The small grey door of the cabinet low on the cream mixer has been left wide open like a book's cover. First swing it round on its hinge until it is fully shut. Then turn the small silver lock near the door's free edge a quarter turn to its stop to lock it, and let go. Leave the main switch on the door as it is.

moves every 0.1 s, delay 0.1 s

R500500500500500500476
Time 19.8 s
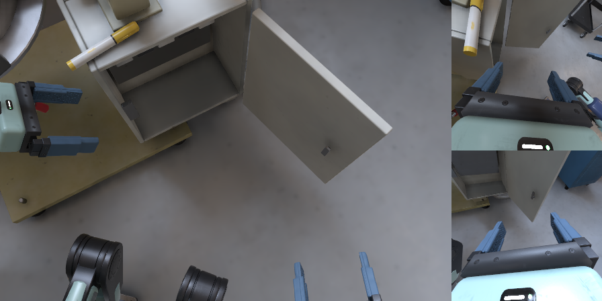C574 R542670251504552585593468516094e555567213 L443653306575563520542478412094e390548265

R506497507500501501500
R516493518500503504460
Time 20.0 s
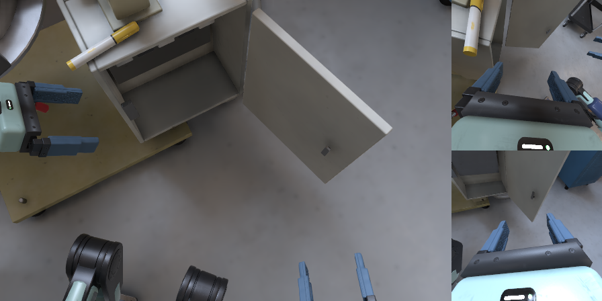C574 R543670251504552585594468515070e555567213 L443653306575563520542478412094e390548265

R527489533499505506466
R536485544499507509460
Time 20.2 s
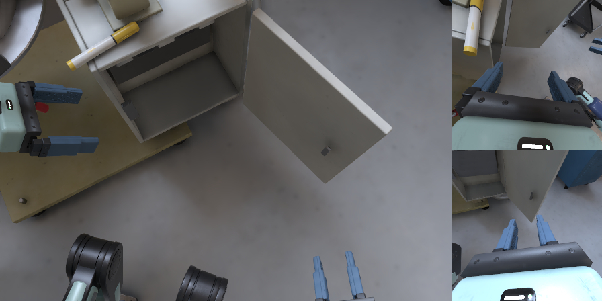C574 R545669254504552585594470514036e554566213 L443653306575563520542478412094e390548265

R541485552499508510500
R542484557499509511500
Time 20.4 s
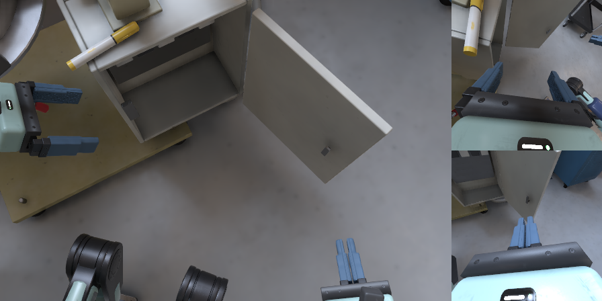C574 R550667260504553585596474511000e553562213 L443653306575563520542478412094e390548265

R542486560499509511500
R540488562498509512500
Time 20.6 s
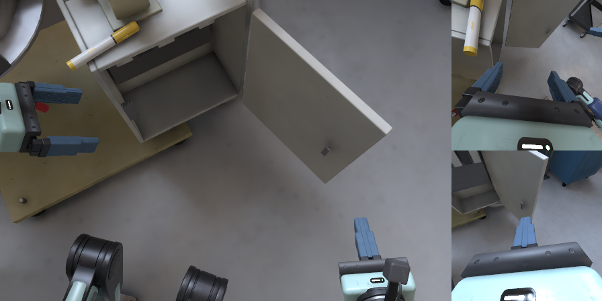C574 R556665269505554584598480507000e551559214 L443653306575563520542478412094e390548265

R538491564498509512500
R536493565498509512500
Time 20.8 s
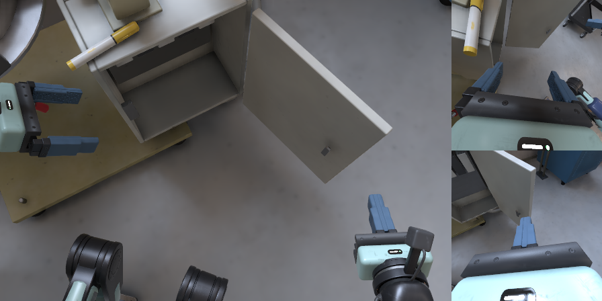C574 R562663278505555583599486503000e549558215 L443653306575563520542478412094e390548265

R533496566499509511500
R531499567499508510500
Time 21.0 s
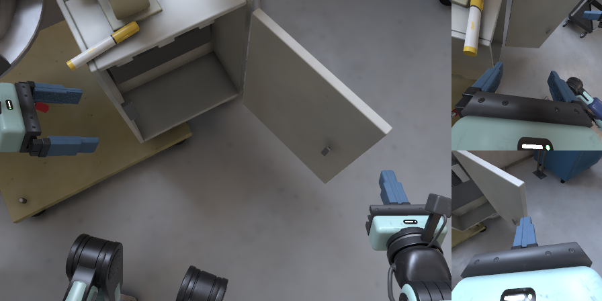C574 R567662288505556583600492499000e549559217 L443653306575563520542478412094e390548265

R527501563499507507500
R522503557
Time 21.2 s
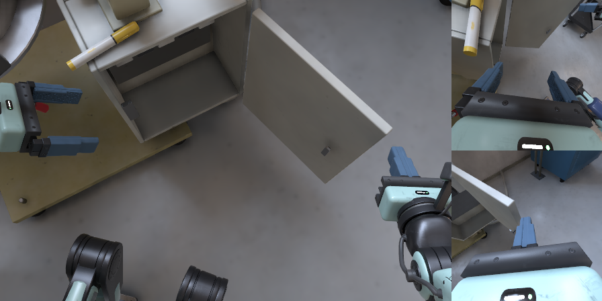C574 R572662298506557582600497495000e549562219 L443653306575563520542478412094e390548265

R515503542
R509502526
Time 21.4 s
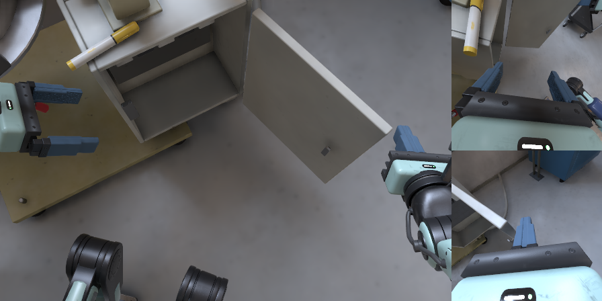C574 R575663307507558582600500492000e549566222 L443653306575563520542478412094e390548265

R504501512
hold
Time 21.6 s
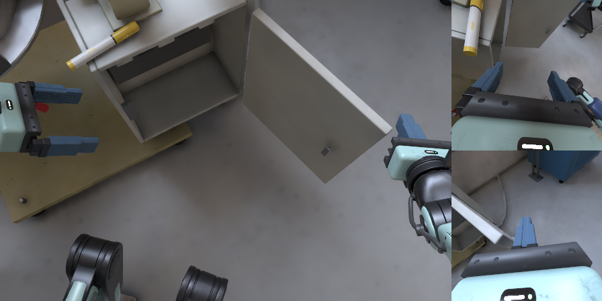C574 R576663311507558581600500492000e549569224 L443653306575563520542478412094e390548265

hold
hold
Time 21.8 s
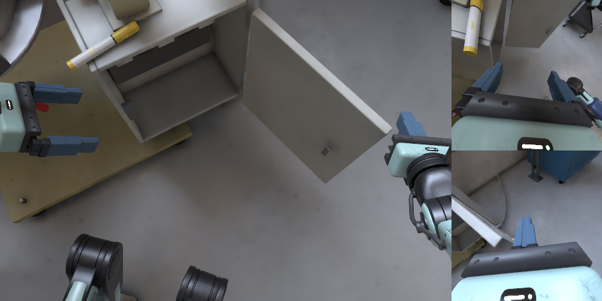C574 R577663311507558581600500492000e549570224 L443653306575563520542478412094e390548265

R489501498500499500500
R477501495501498500500
R464501487501496500500
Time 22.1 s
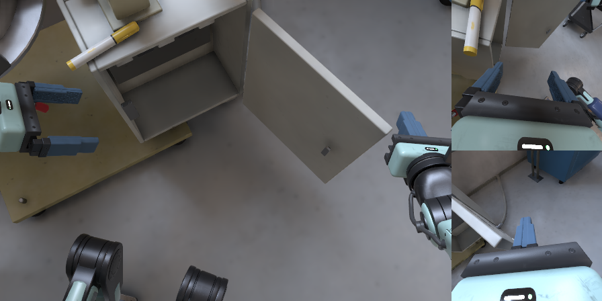C574 R576663311507558581600500492000e549570224 L443653306575563520542478412094e390548265

R455500478501495500500
R447500470501493500500
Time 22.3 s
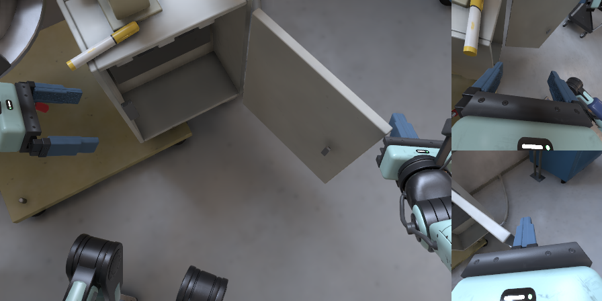C574 R571663309505557582600500494000e547567224 L443653306575563520542478412094e390548265

R438500467501491500500
R434501466501490500500
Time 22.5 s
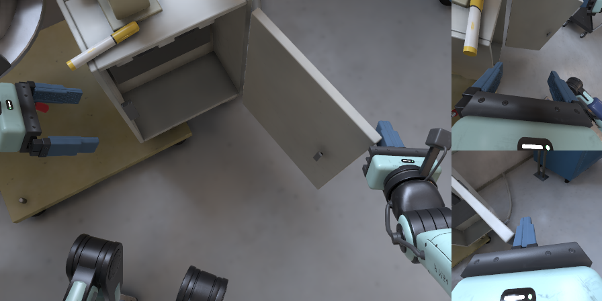C574 R565663306503557582600500496000e547565224 L443653306575563520542478412094e390548265

R431500469501490500500
R427501474501490500500
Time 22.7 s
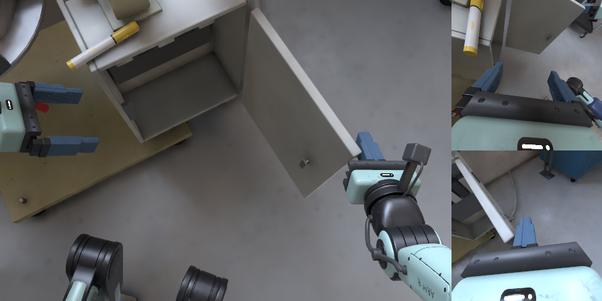C574 R555663301499556583600500501000e545562223 L443653306575563520542478412094e390548265

R427502478501490500500
R425505482501490501500
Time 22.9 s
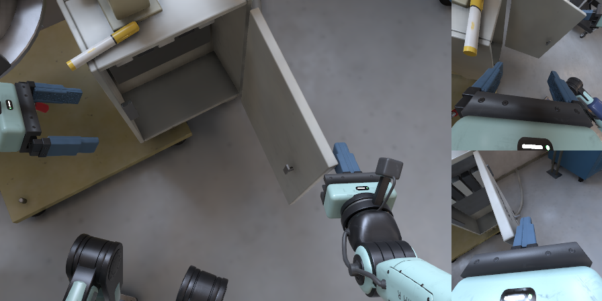C574 R545663296495556583600500506000e544560224 L443653306575563520542478412094e390548265

R425508486501491501500
R425512491501493504500
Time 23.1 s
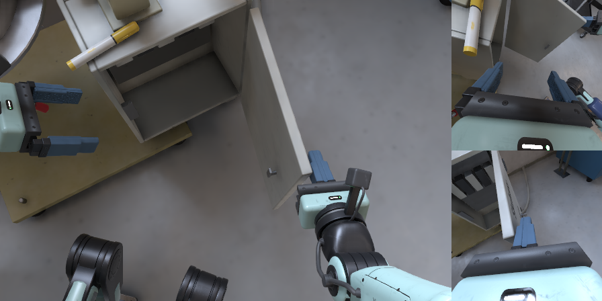C574 R534664293491555583599500511000e542559225 L443653306575563520542478412094e390548265

R425516495500495507500
R426519501499499512500
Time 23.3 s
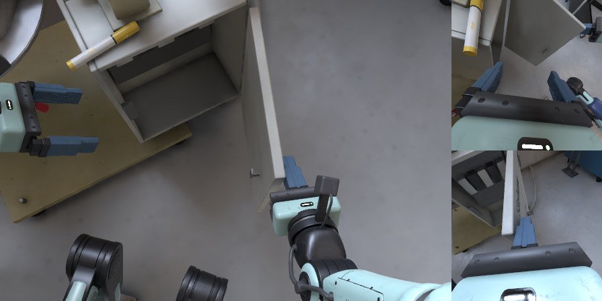C574 R520666291486555583599501516000e539562230 L443653306575563520542478412094e390548265

R427522506498502517500e489533527
R429524511497505520500
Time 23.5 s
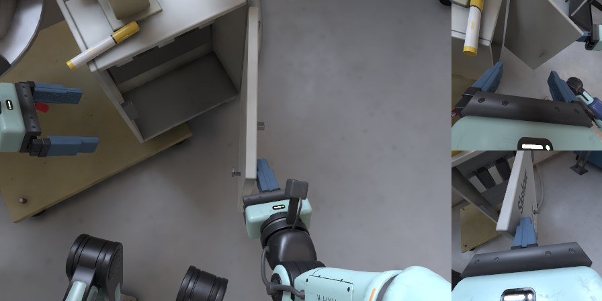C574 R512668291483554582598505517000e538563232 L443653306575563520542478412094e390548265

R433525515495507523500
R437524519495508524500
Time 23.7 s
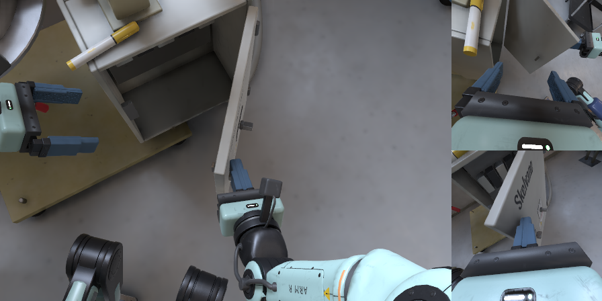C574 R501671292479553582598515515000e536569236 L443653306575563520542478412094e390548265

R441523522494509524500
R446522525494510524500
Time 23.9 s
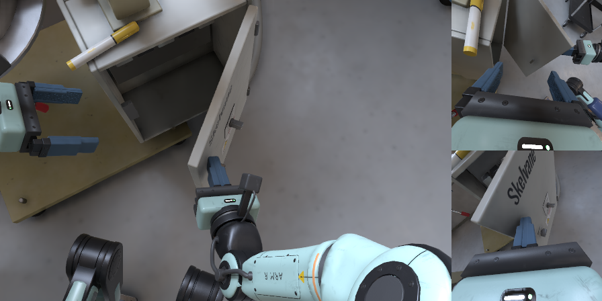C574 R491675295476553581596527511000e534575240 L443653306575563520542478412094e390548265

R450521527493510523500
R454520529493510523500
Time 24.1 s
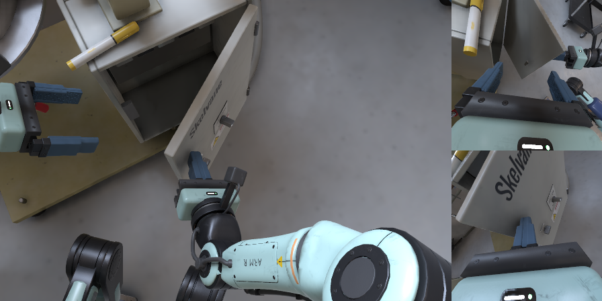C574 R482678298473552581592539505000e531581243 L443653306575563520542478412094e390548265

R457519530493511523500
R460517532493511523500
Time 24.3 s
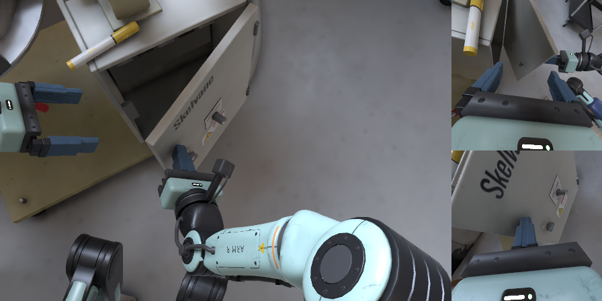C574 R475681302471552580587550499000e529586246 L443653306575563520542478412094e390548265

R463515532493511523500
R467513532492511522500e482526509
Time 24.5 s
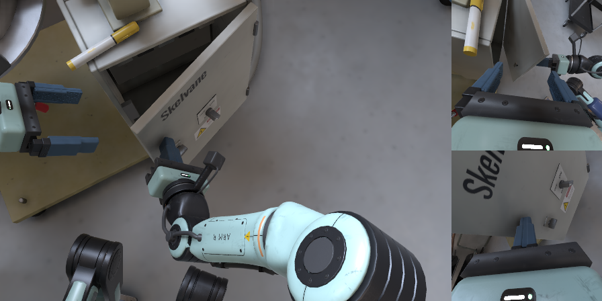C574 R469684307470551580580559492000e526592248 L443653306575563520542478412094e390548265

R471511532492510521500e474517512
R474509530493510520500e467509514
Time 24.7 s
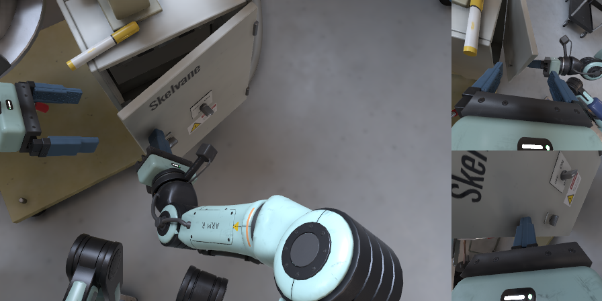C574 R463686312468551580572568485000e524596249 L443653306575563520542478412094e390548265

R478508528494509518500e467504513
R482506524495508515500e470502511
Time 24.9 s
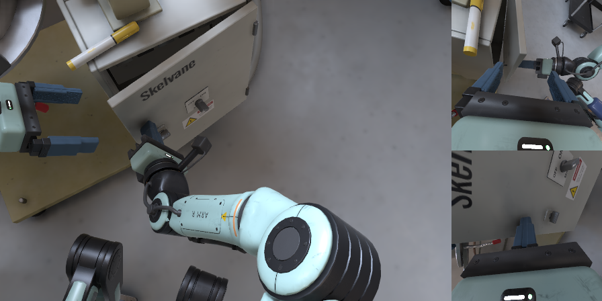C574 R459688317467551580563574479000e520598251 L443653306575563520542478412094e390548265

R486504521495507513500e474501509
R489503517496506510500e479501507
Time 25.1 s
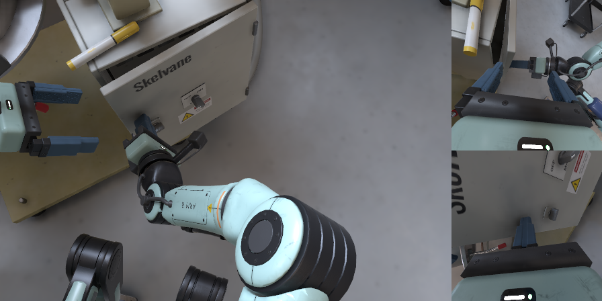C574 R456689321466550580555579474000e515599253 L443653306575563520542478412094e390548265

R492502513497505508500e484501505
R494501509498503505500
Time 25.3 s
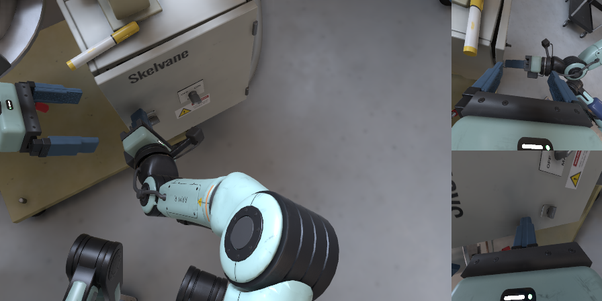C574 R454690323466550579549582470000e511599254 L443653306575563520542478412094e390548265

R497500505499502503500
hold
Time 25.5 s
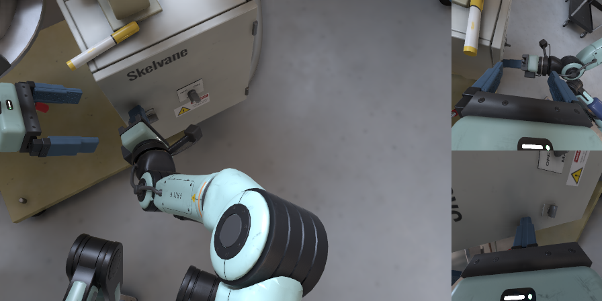C574 R453690325466550580546583468000e509599254 L443653306575563520542478412094e390548265

hold
hold
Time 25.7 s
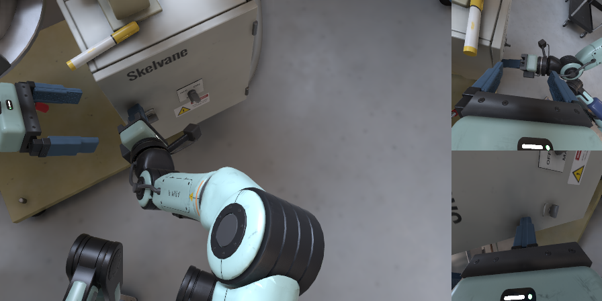C574 R453690326466550580545583467000e509599255 L443653306575563520542478412094e390548265

R505506494504500505514
R510512488508500511529
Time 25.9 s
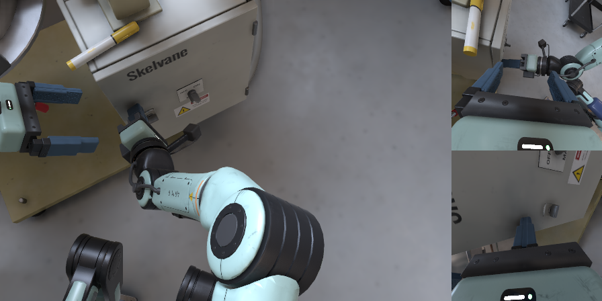C574 R453690326466550580545583467000e509599255 L443653306575563520542478412094e390548265

R513517484512500516500
R516522484514500518505
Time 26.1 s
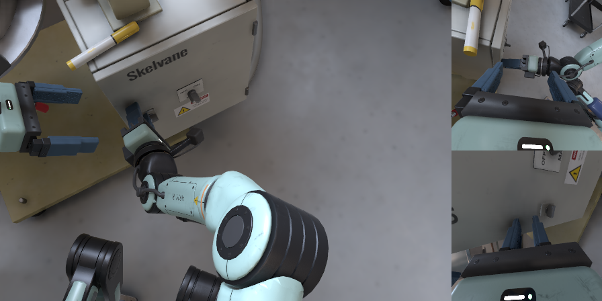C574 R454691324464547581542586469029e511603254 L443653306575563520542478412094e390548265

R516526487514499519500
R515526491515499520500
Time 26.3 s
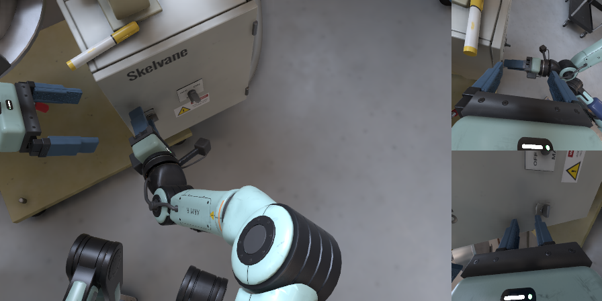C574 R456694322461538584534591475034e516610251 L443653306575563520542478412094e390548265

R512525495515499520500
R509522499515499519500
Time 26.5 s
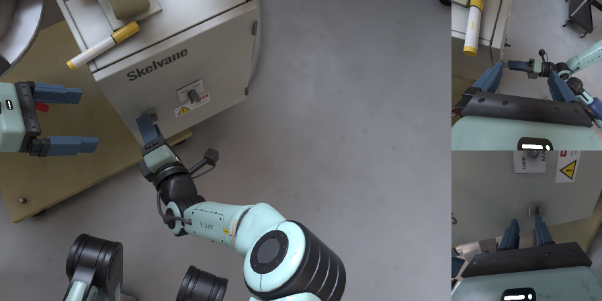C574 R458698321457528586525595482034e519620247 L443653306575563520542478412094e390548265

R503518506514499518500
R499514512512499516500
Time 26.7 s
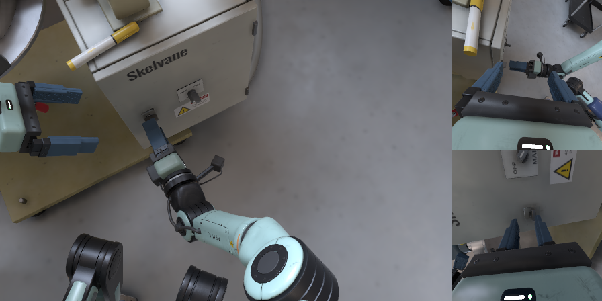C574 R460702320454516588514598489034e519629243 L443653306575563520542478412094e390548265

R493510518508499511500
R491505520
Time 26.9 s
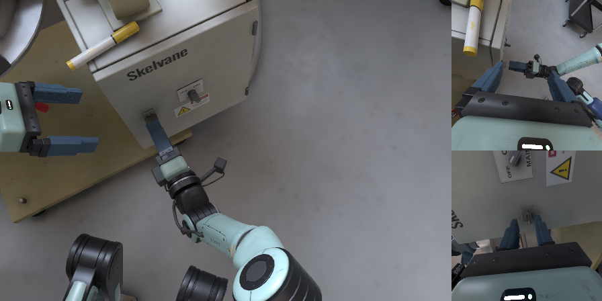C574 R460705322453504588504600497034e511640240 L443653306575563520542478412094e390548265

R492502516
hold
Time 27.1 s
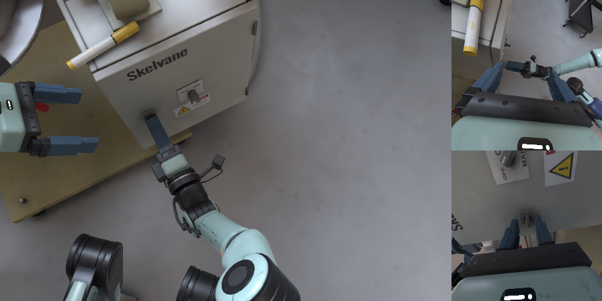C574 R459705325452501588501600500034e509642239 L443653306575563520542478412094e390548265

hold
R500501502500500500466
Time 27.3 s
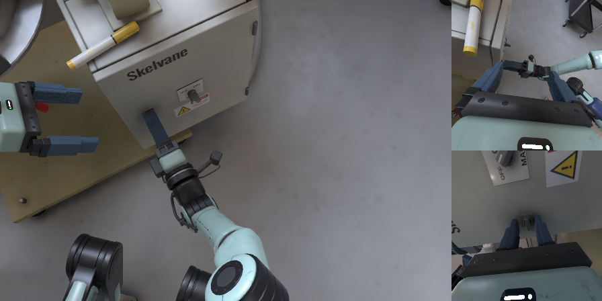C574 R458705327452500588500600500034e506643239 L443653306575563520542478412094e390548265

hold
hold
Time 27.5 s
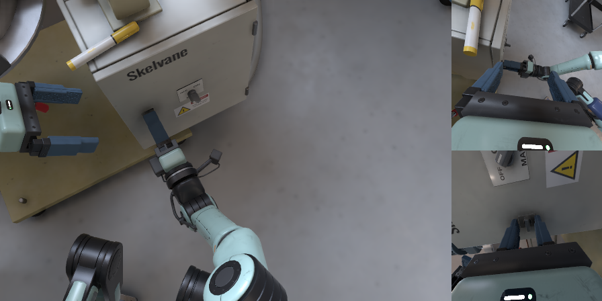C574 R458705327452500588500600500019e506643239 L443653306575563520542478412094e390548265

hold
hold
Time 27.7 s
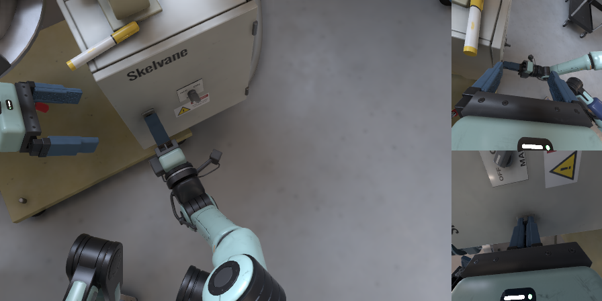C574 R458706327452500588500600500008e506643239 L443653306575563520542478412094e390548265

hold
hold
hold
R500498501
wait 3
R500499501504500493500
R499499502508500484500
R499499502517500467500
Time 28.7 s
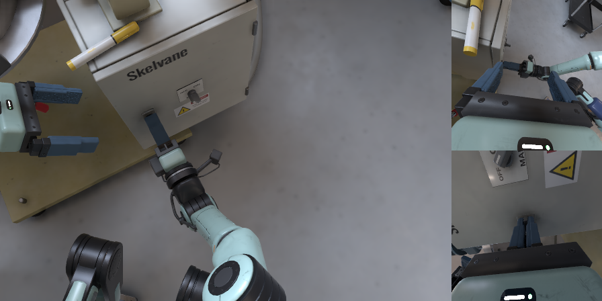C574 R458706327452500588501600500008e506643239 L443653306575563520542478412094e390548265

R499499502526500452500
R499499502532500440500e493496504
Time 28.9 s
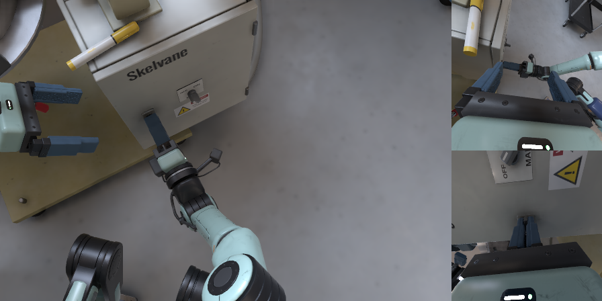C574 R458706327452500588512599506008e506643239 L443653306575563520542478412094e390548265

R499499502535500434500
R499499502536500432500
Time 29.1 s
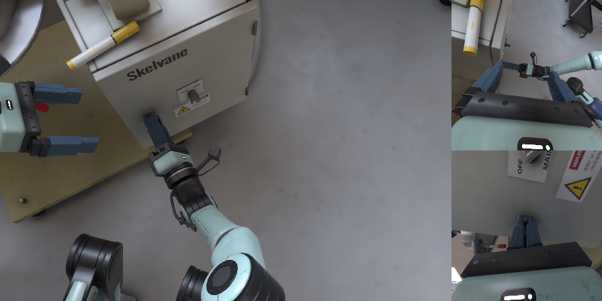C574 R458706327452500588539590521008e505643239 L443653306575563520542478412094e390548265

R499499502535500434500
R500499502531500441500
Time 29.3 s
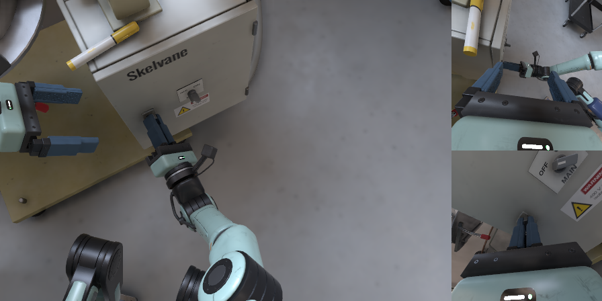C574 R458706327452500588566567535008e504642240 L443653306575563520542478412094e390548265

R500500502526500451500
R500500502519500463500
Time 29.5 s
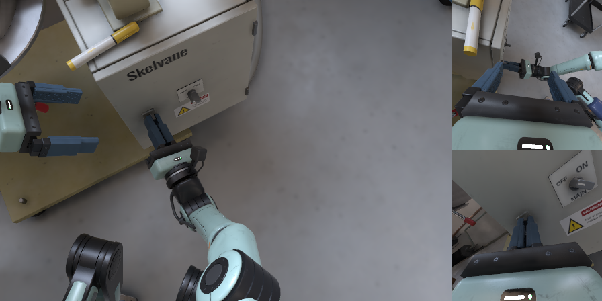C574 R458706327452500588582535544008e503642241 L443653306575563520542478412094e390548265

R500500502514500473500
R500500502510500481500
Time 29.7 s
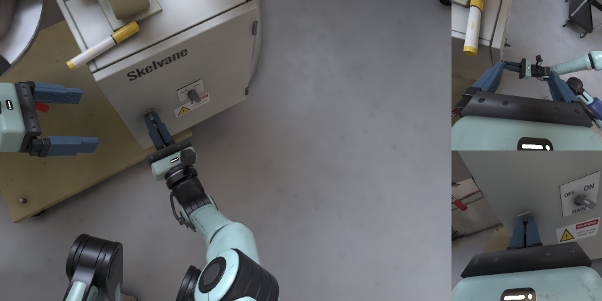C574 R458706327452500588587511547008e503641241 L443653306575563520542478412094e390548265

R500500502508500485500
hold
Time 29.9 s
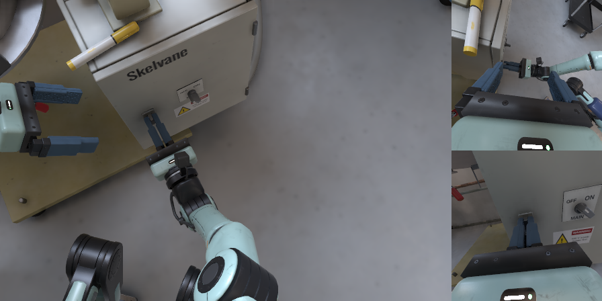C574 R458706327452500588588499548008e503641241 L443653306575563520542478412094e390548265

R500500500499500501500
hold
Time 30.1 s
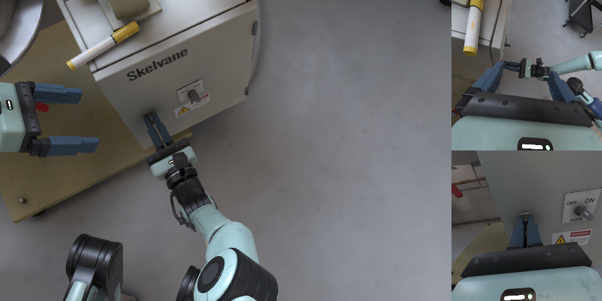C574 R458706327452500588588494548009e503641241 L443653306575563520542478412094e390548265

hold
hold
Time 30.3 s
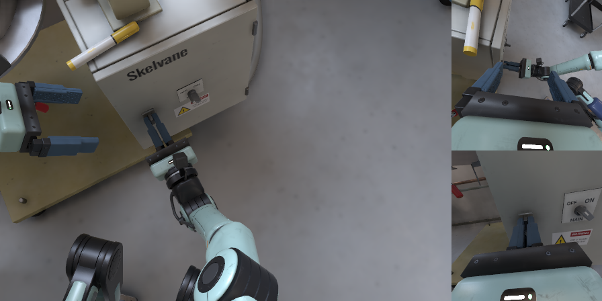C574 R458706327452500588588499548008e503641241 L443653306575563520542478412094e390548265

hold
R500500500500500499522
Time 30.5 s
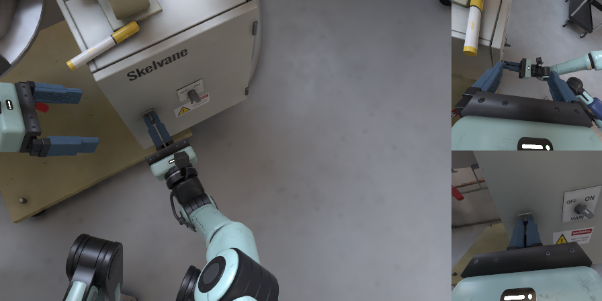C574 R458706327452500588588500548008e503641241 L443653306575563520542478412094e390548265

hold
hold
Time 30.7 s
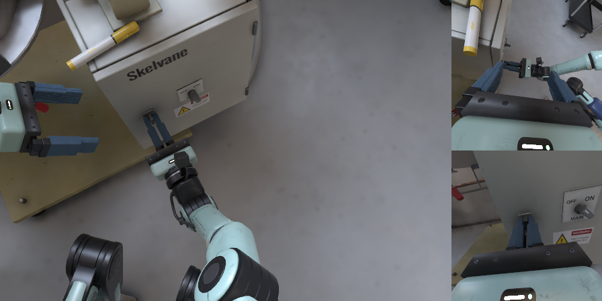C574 R458705327452500588588499548030e503641241 L443653306575563520542478412094e390548265

hold
R503502495498501499537
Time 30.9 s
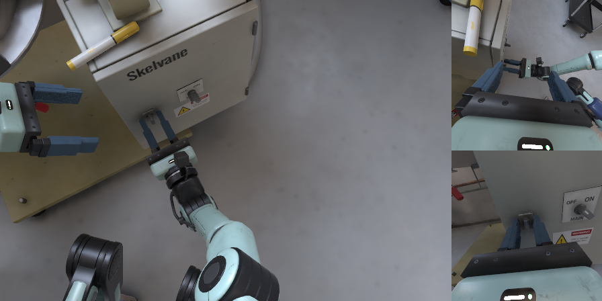C574 R458705327452500588588499548030e503641241 L443653306575563520542478412094e390548265

R509502485493502496500
R516501473487503494532
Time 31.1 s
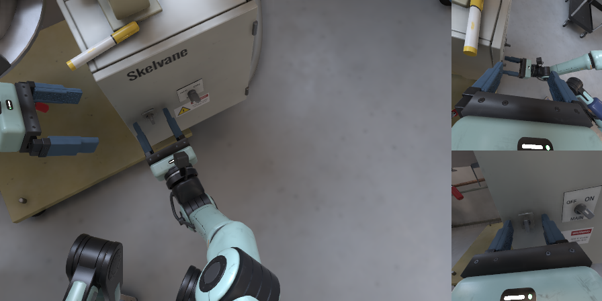C574 R458706327453501588588499547067e503641241 L443653306575563520542478412094e390548265

R520498464482503492500
R522495459480503491500
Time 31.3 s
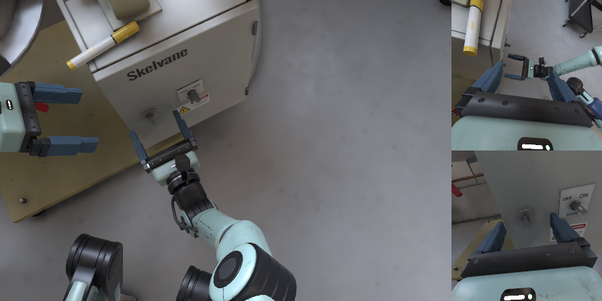C574 R461706323455509589589499546092e508637243 L443653306575563520542478412094e390548265

R523491457478504490500e541442509
R523487456478504489500e533437509
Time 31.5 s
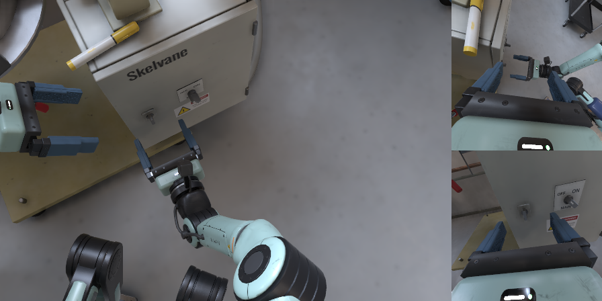C574 R464705317457520588590500544092e516630244 L443653306575563520542478412094e390548265

R523483456477504489500
R520482462480503491500
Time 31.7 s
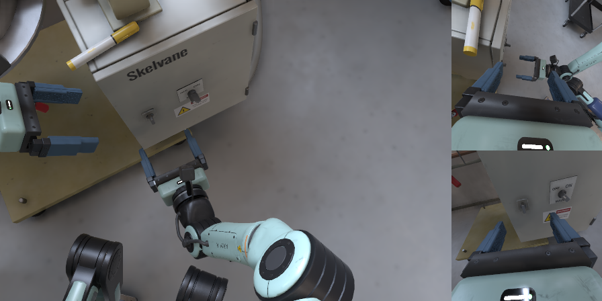C574 R467703311460532586591500542092e522621245 L443653306575563520542478412094e390548265

R513487474486502494500
hold
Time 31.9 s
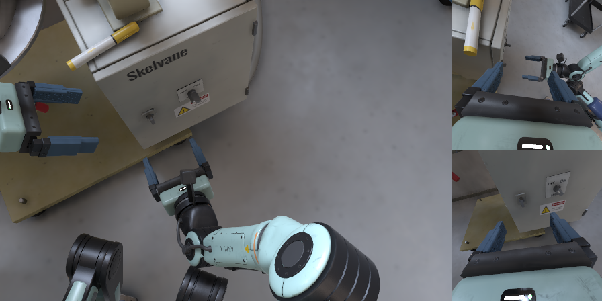C574 R471700305464543583591499540092e525611247 L443653306575563520542478412094e390548265

hold
R501499498
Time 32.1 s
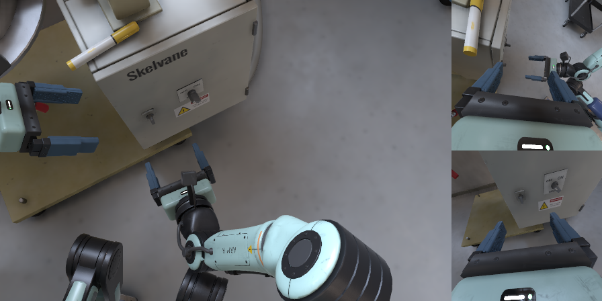C574 R472699303465547581592499540092e526606247 L443653306575563520542478412094e390548265

hold
hold
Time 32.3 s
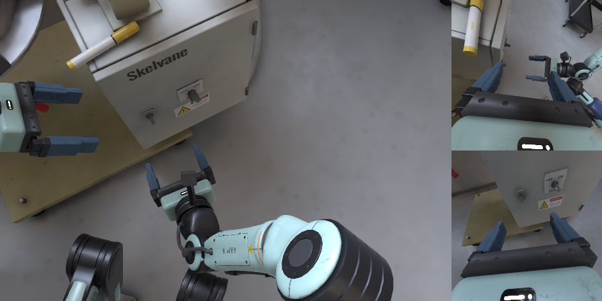C574 R472699302465547581592500540092e526605247 L443653306575563520542478412094e390548265

R500500500
hold
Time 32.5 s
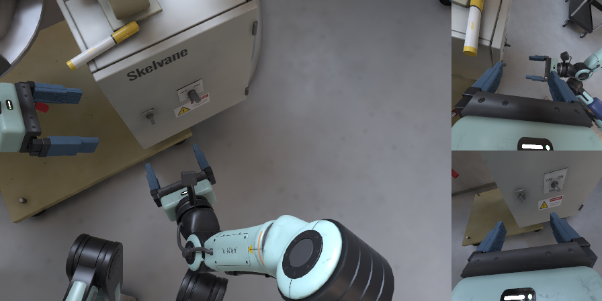C574 R472699302465547581592500540092e526605247 L443653306575563520542478412094e390548265

hold
R500501500
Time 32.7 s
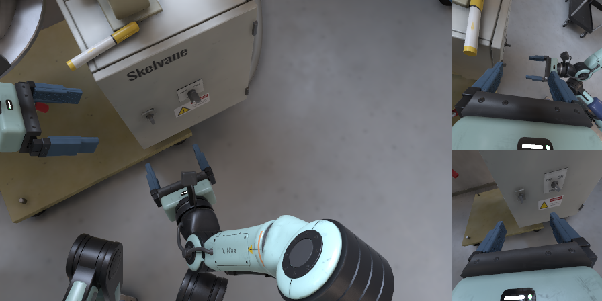C574 R472699302465547581592500540092e526605247 L443653306575563520542478412094e390548265

hold
hold
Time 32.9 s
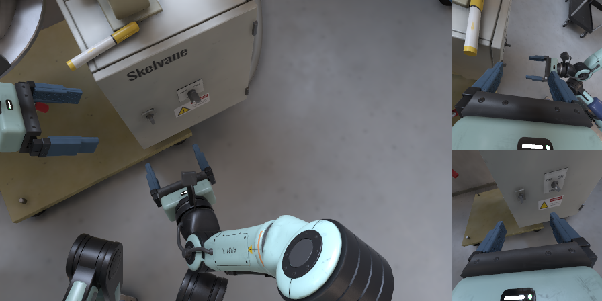C574 R472699302465547581592500540092e526605247 L443653306575563520542478412094e390548265

hold
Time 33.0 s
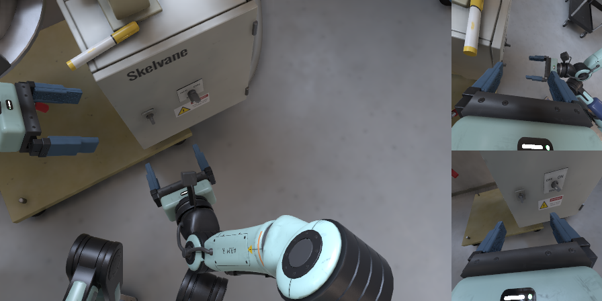C574 R472699302465547581592500540092e526605247 L443653306575563520542478412094e390548265

hold
hold
hold
R499500500
done
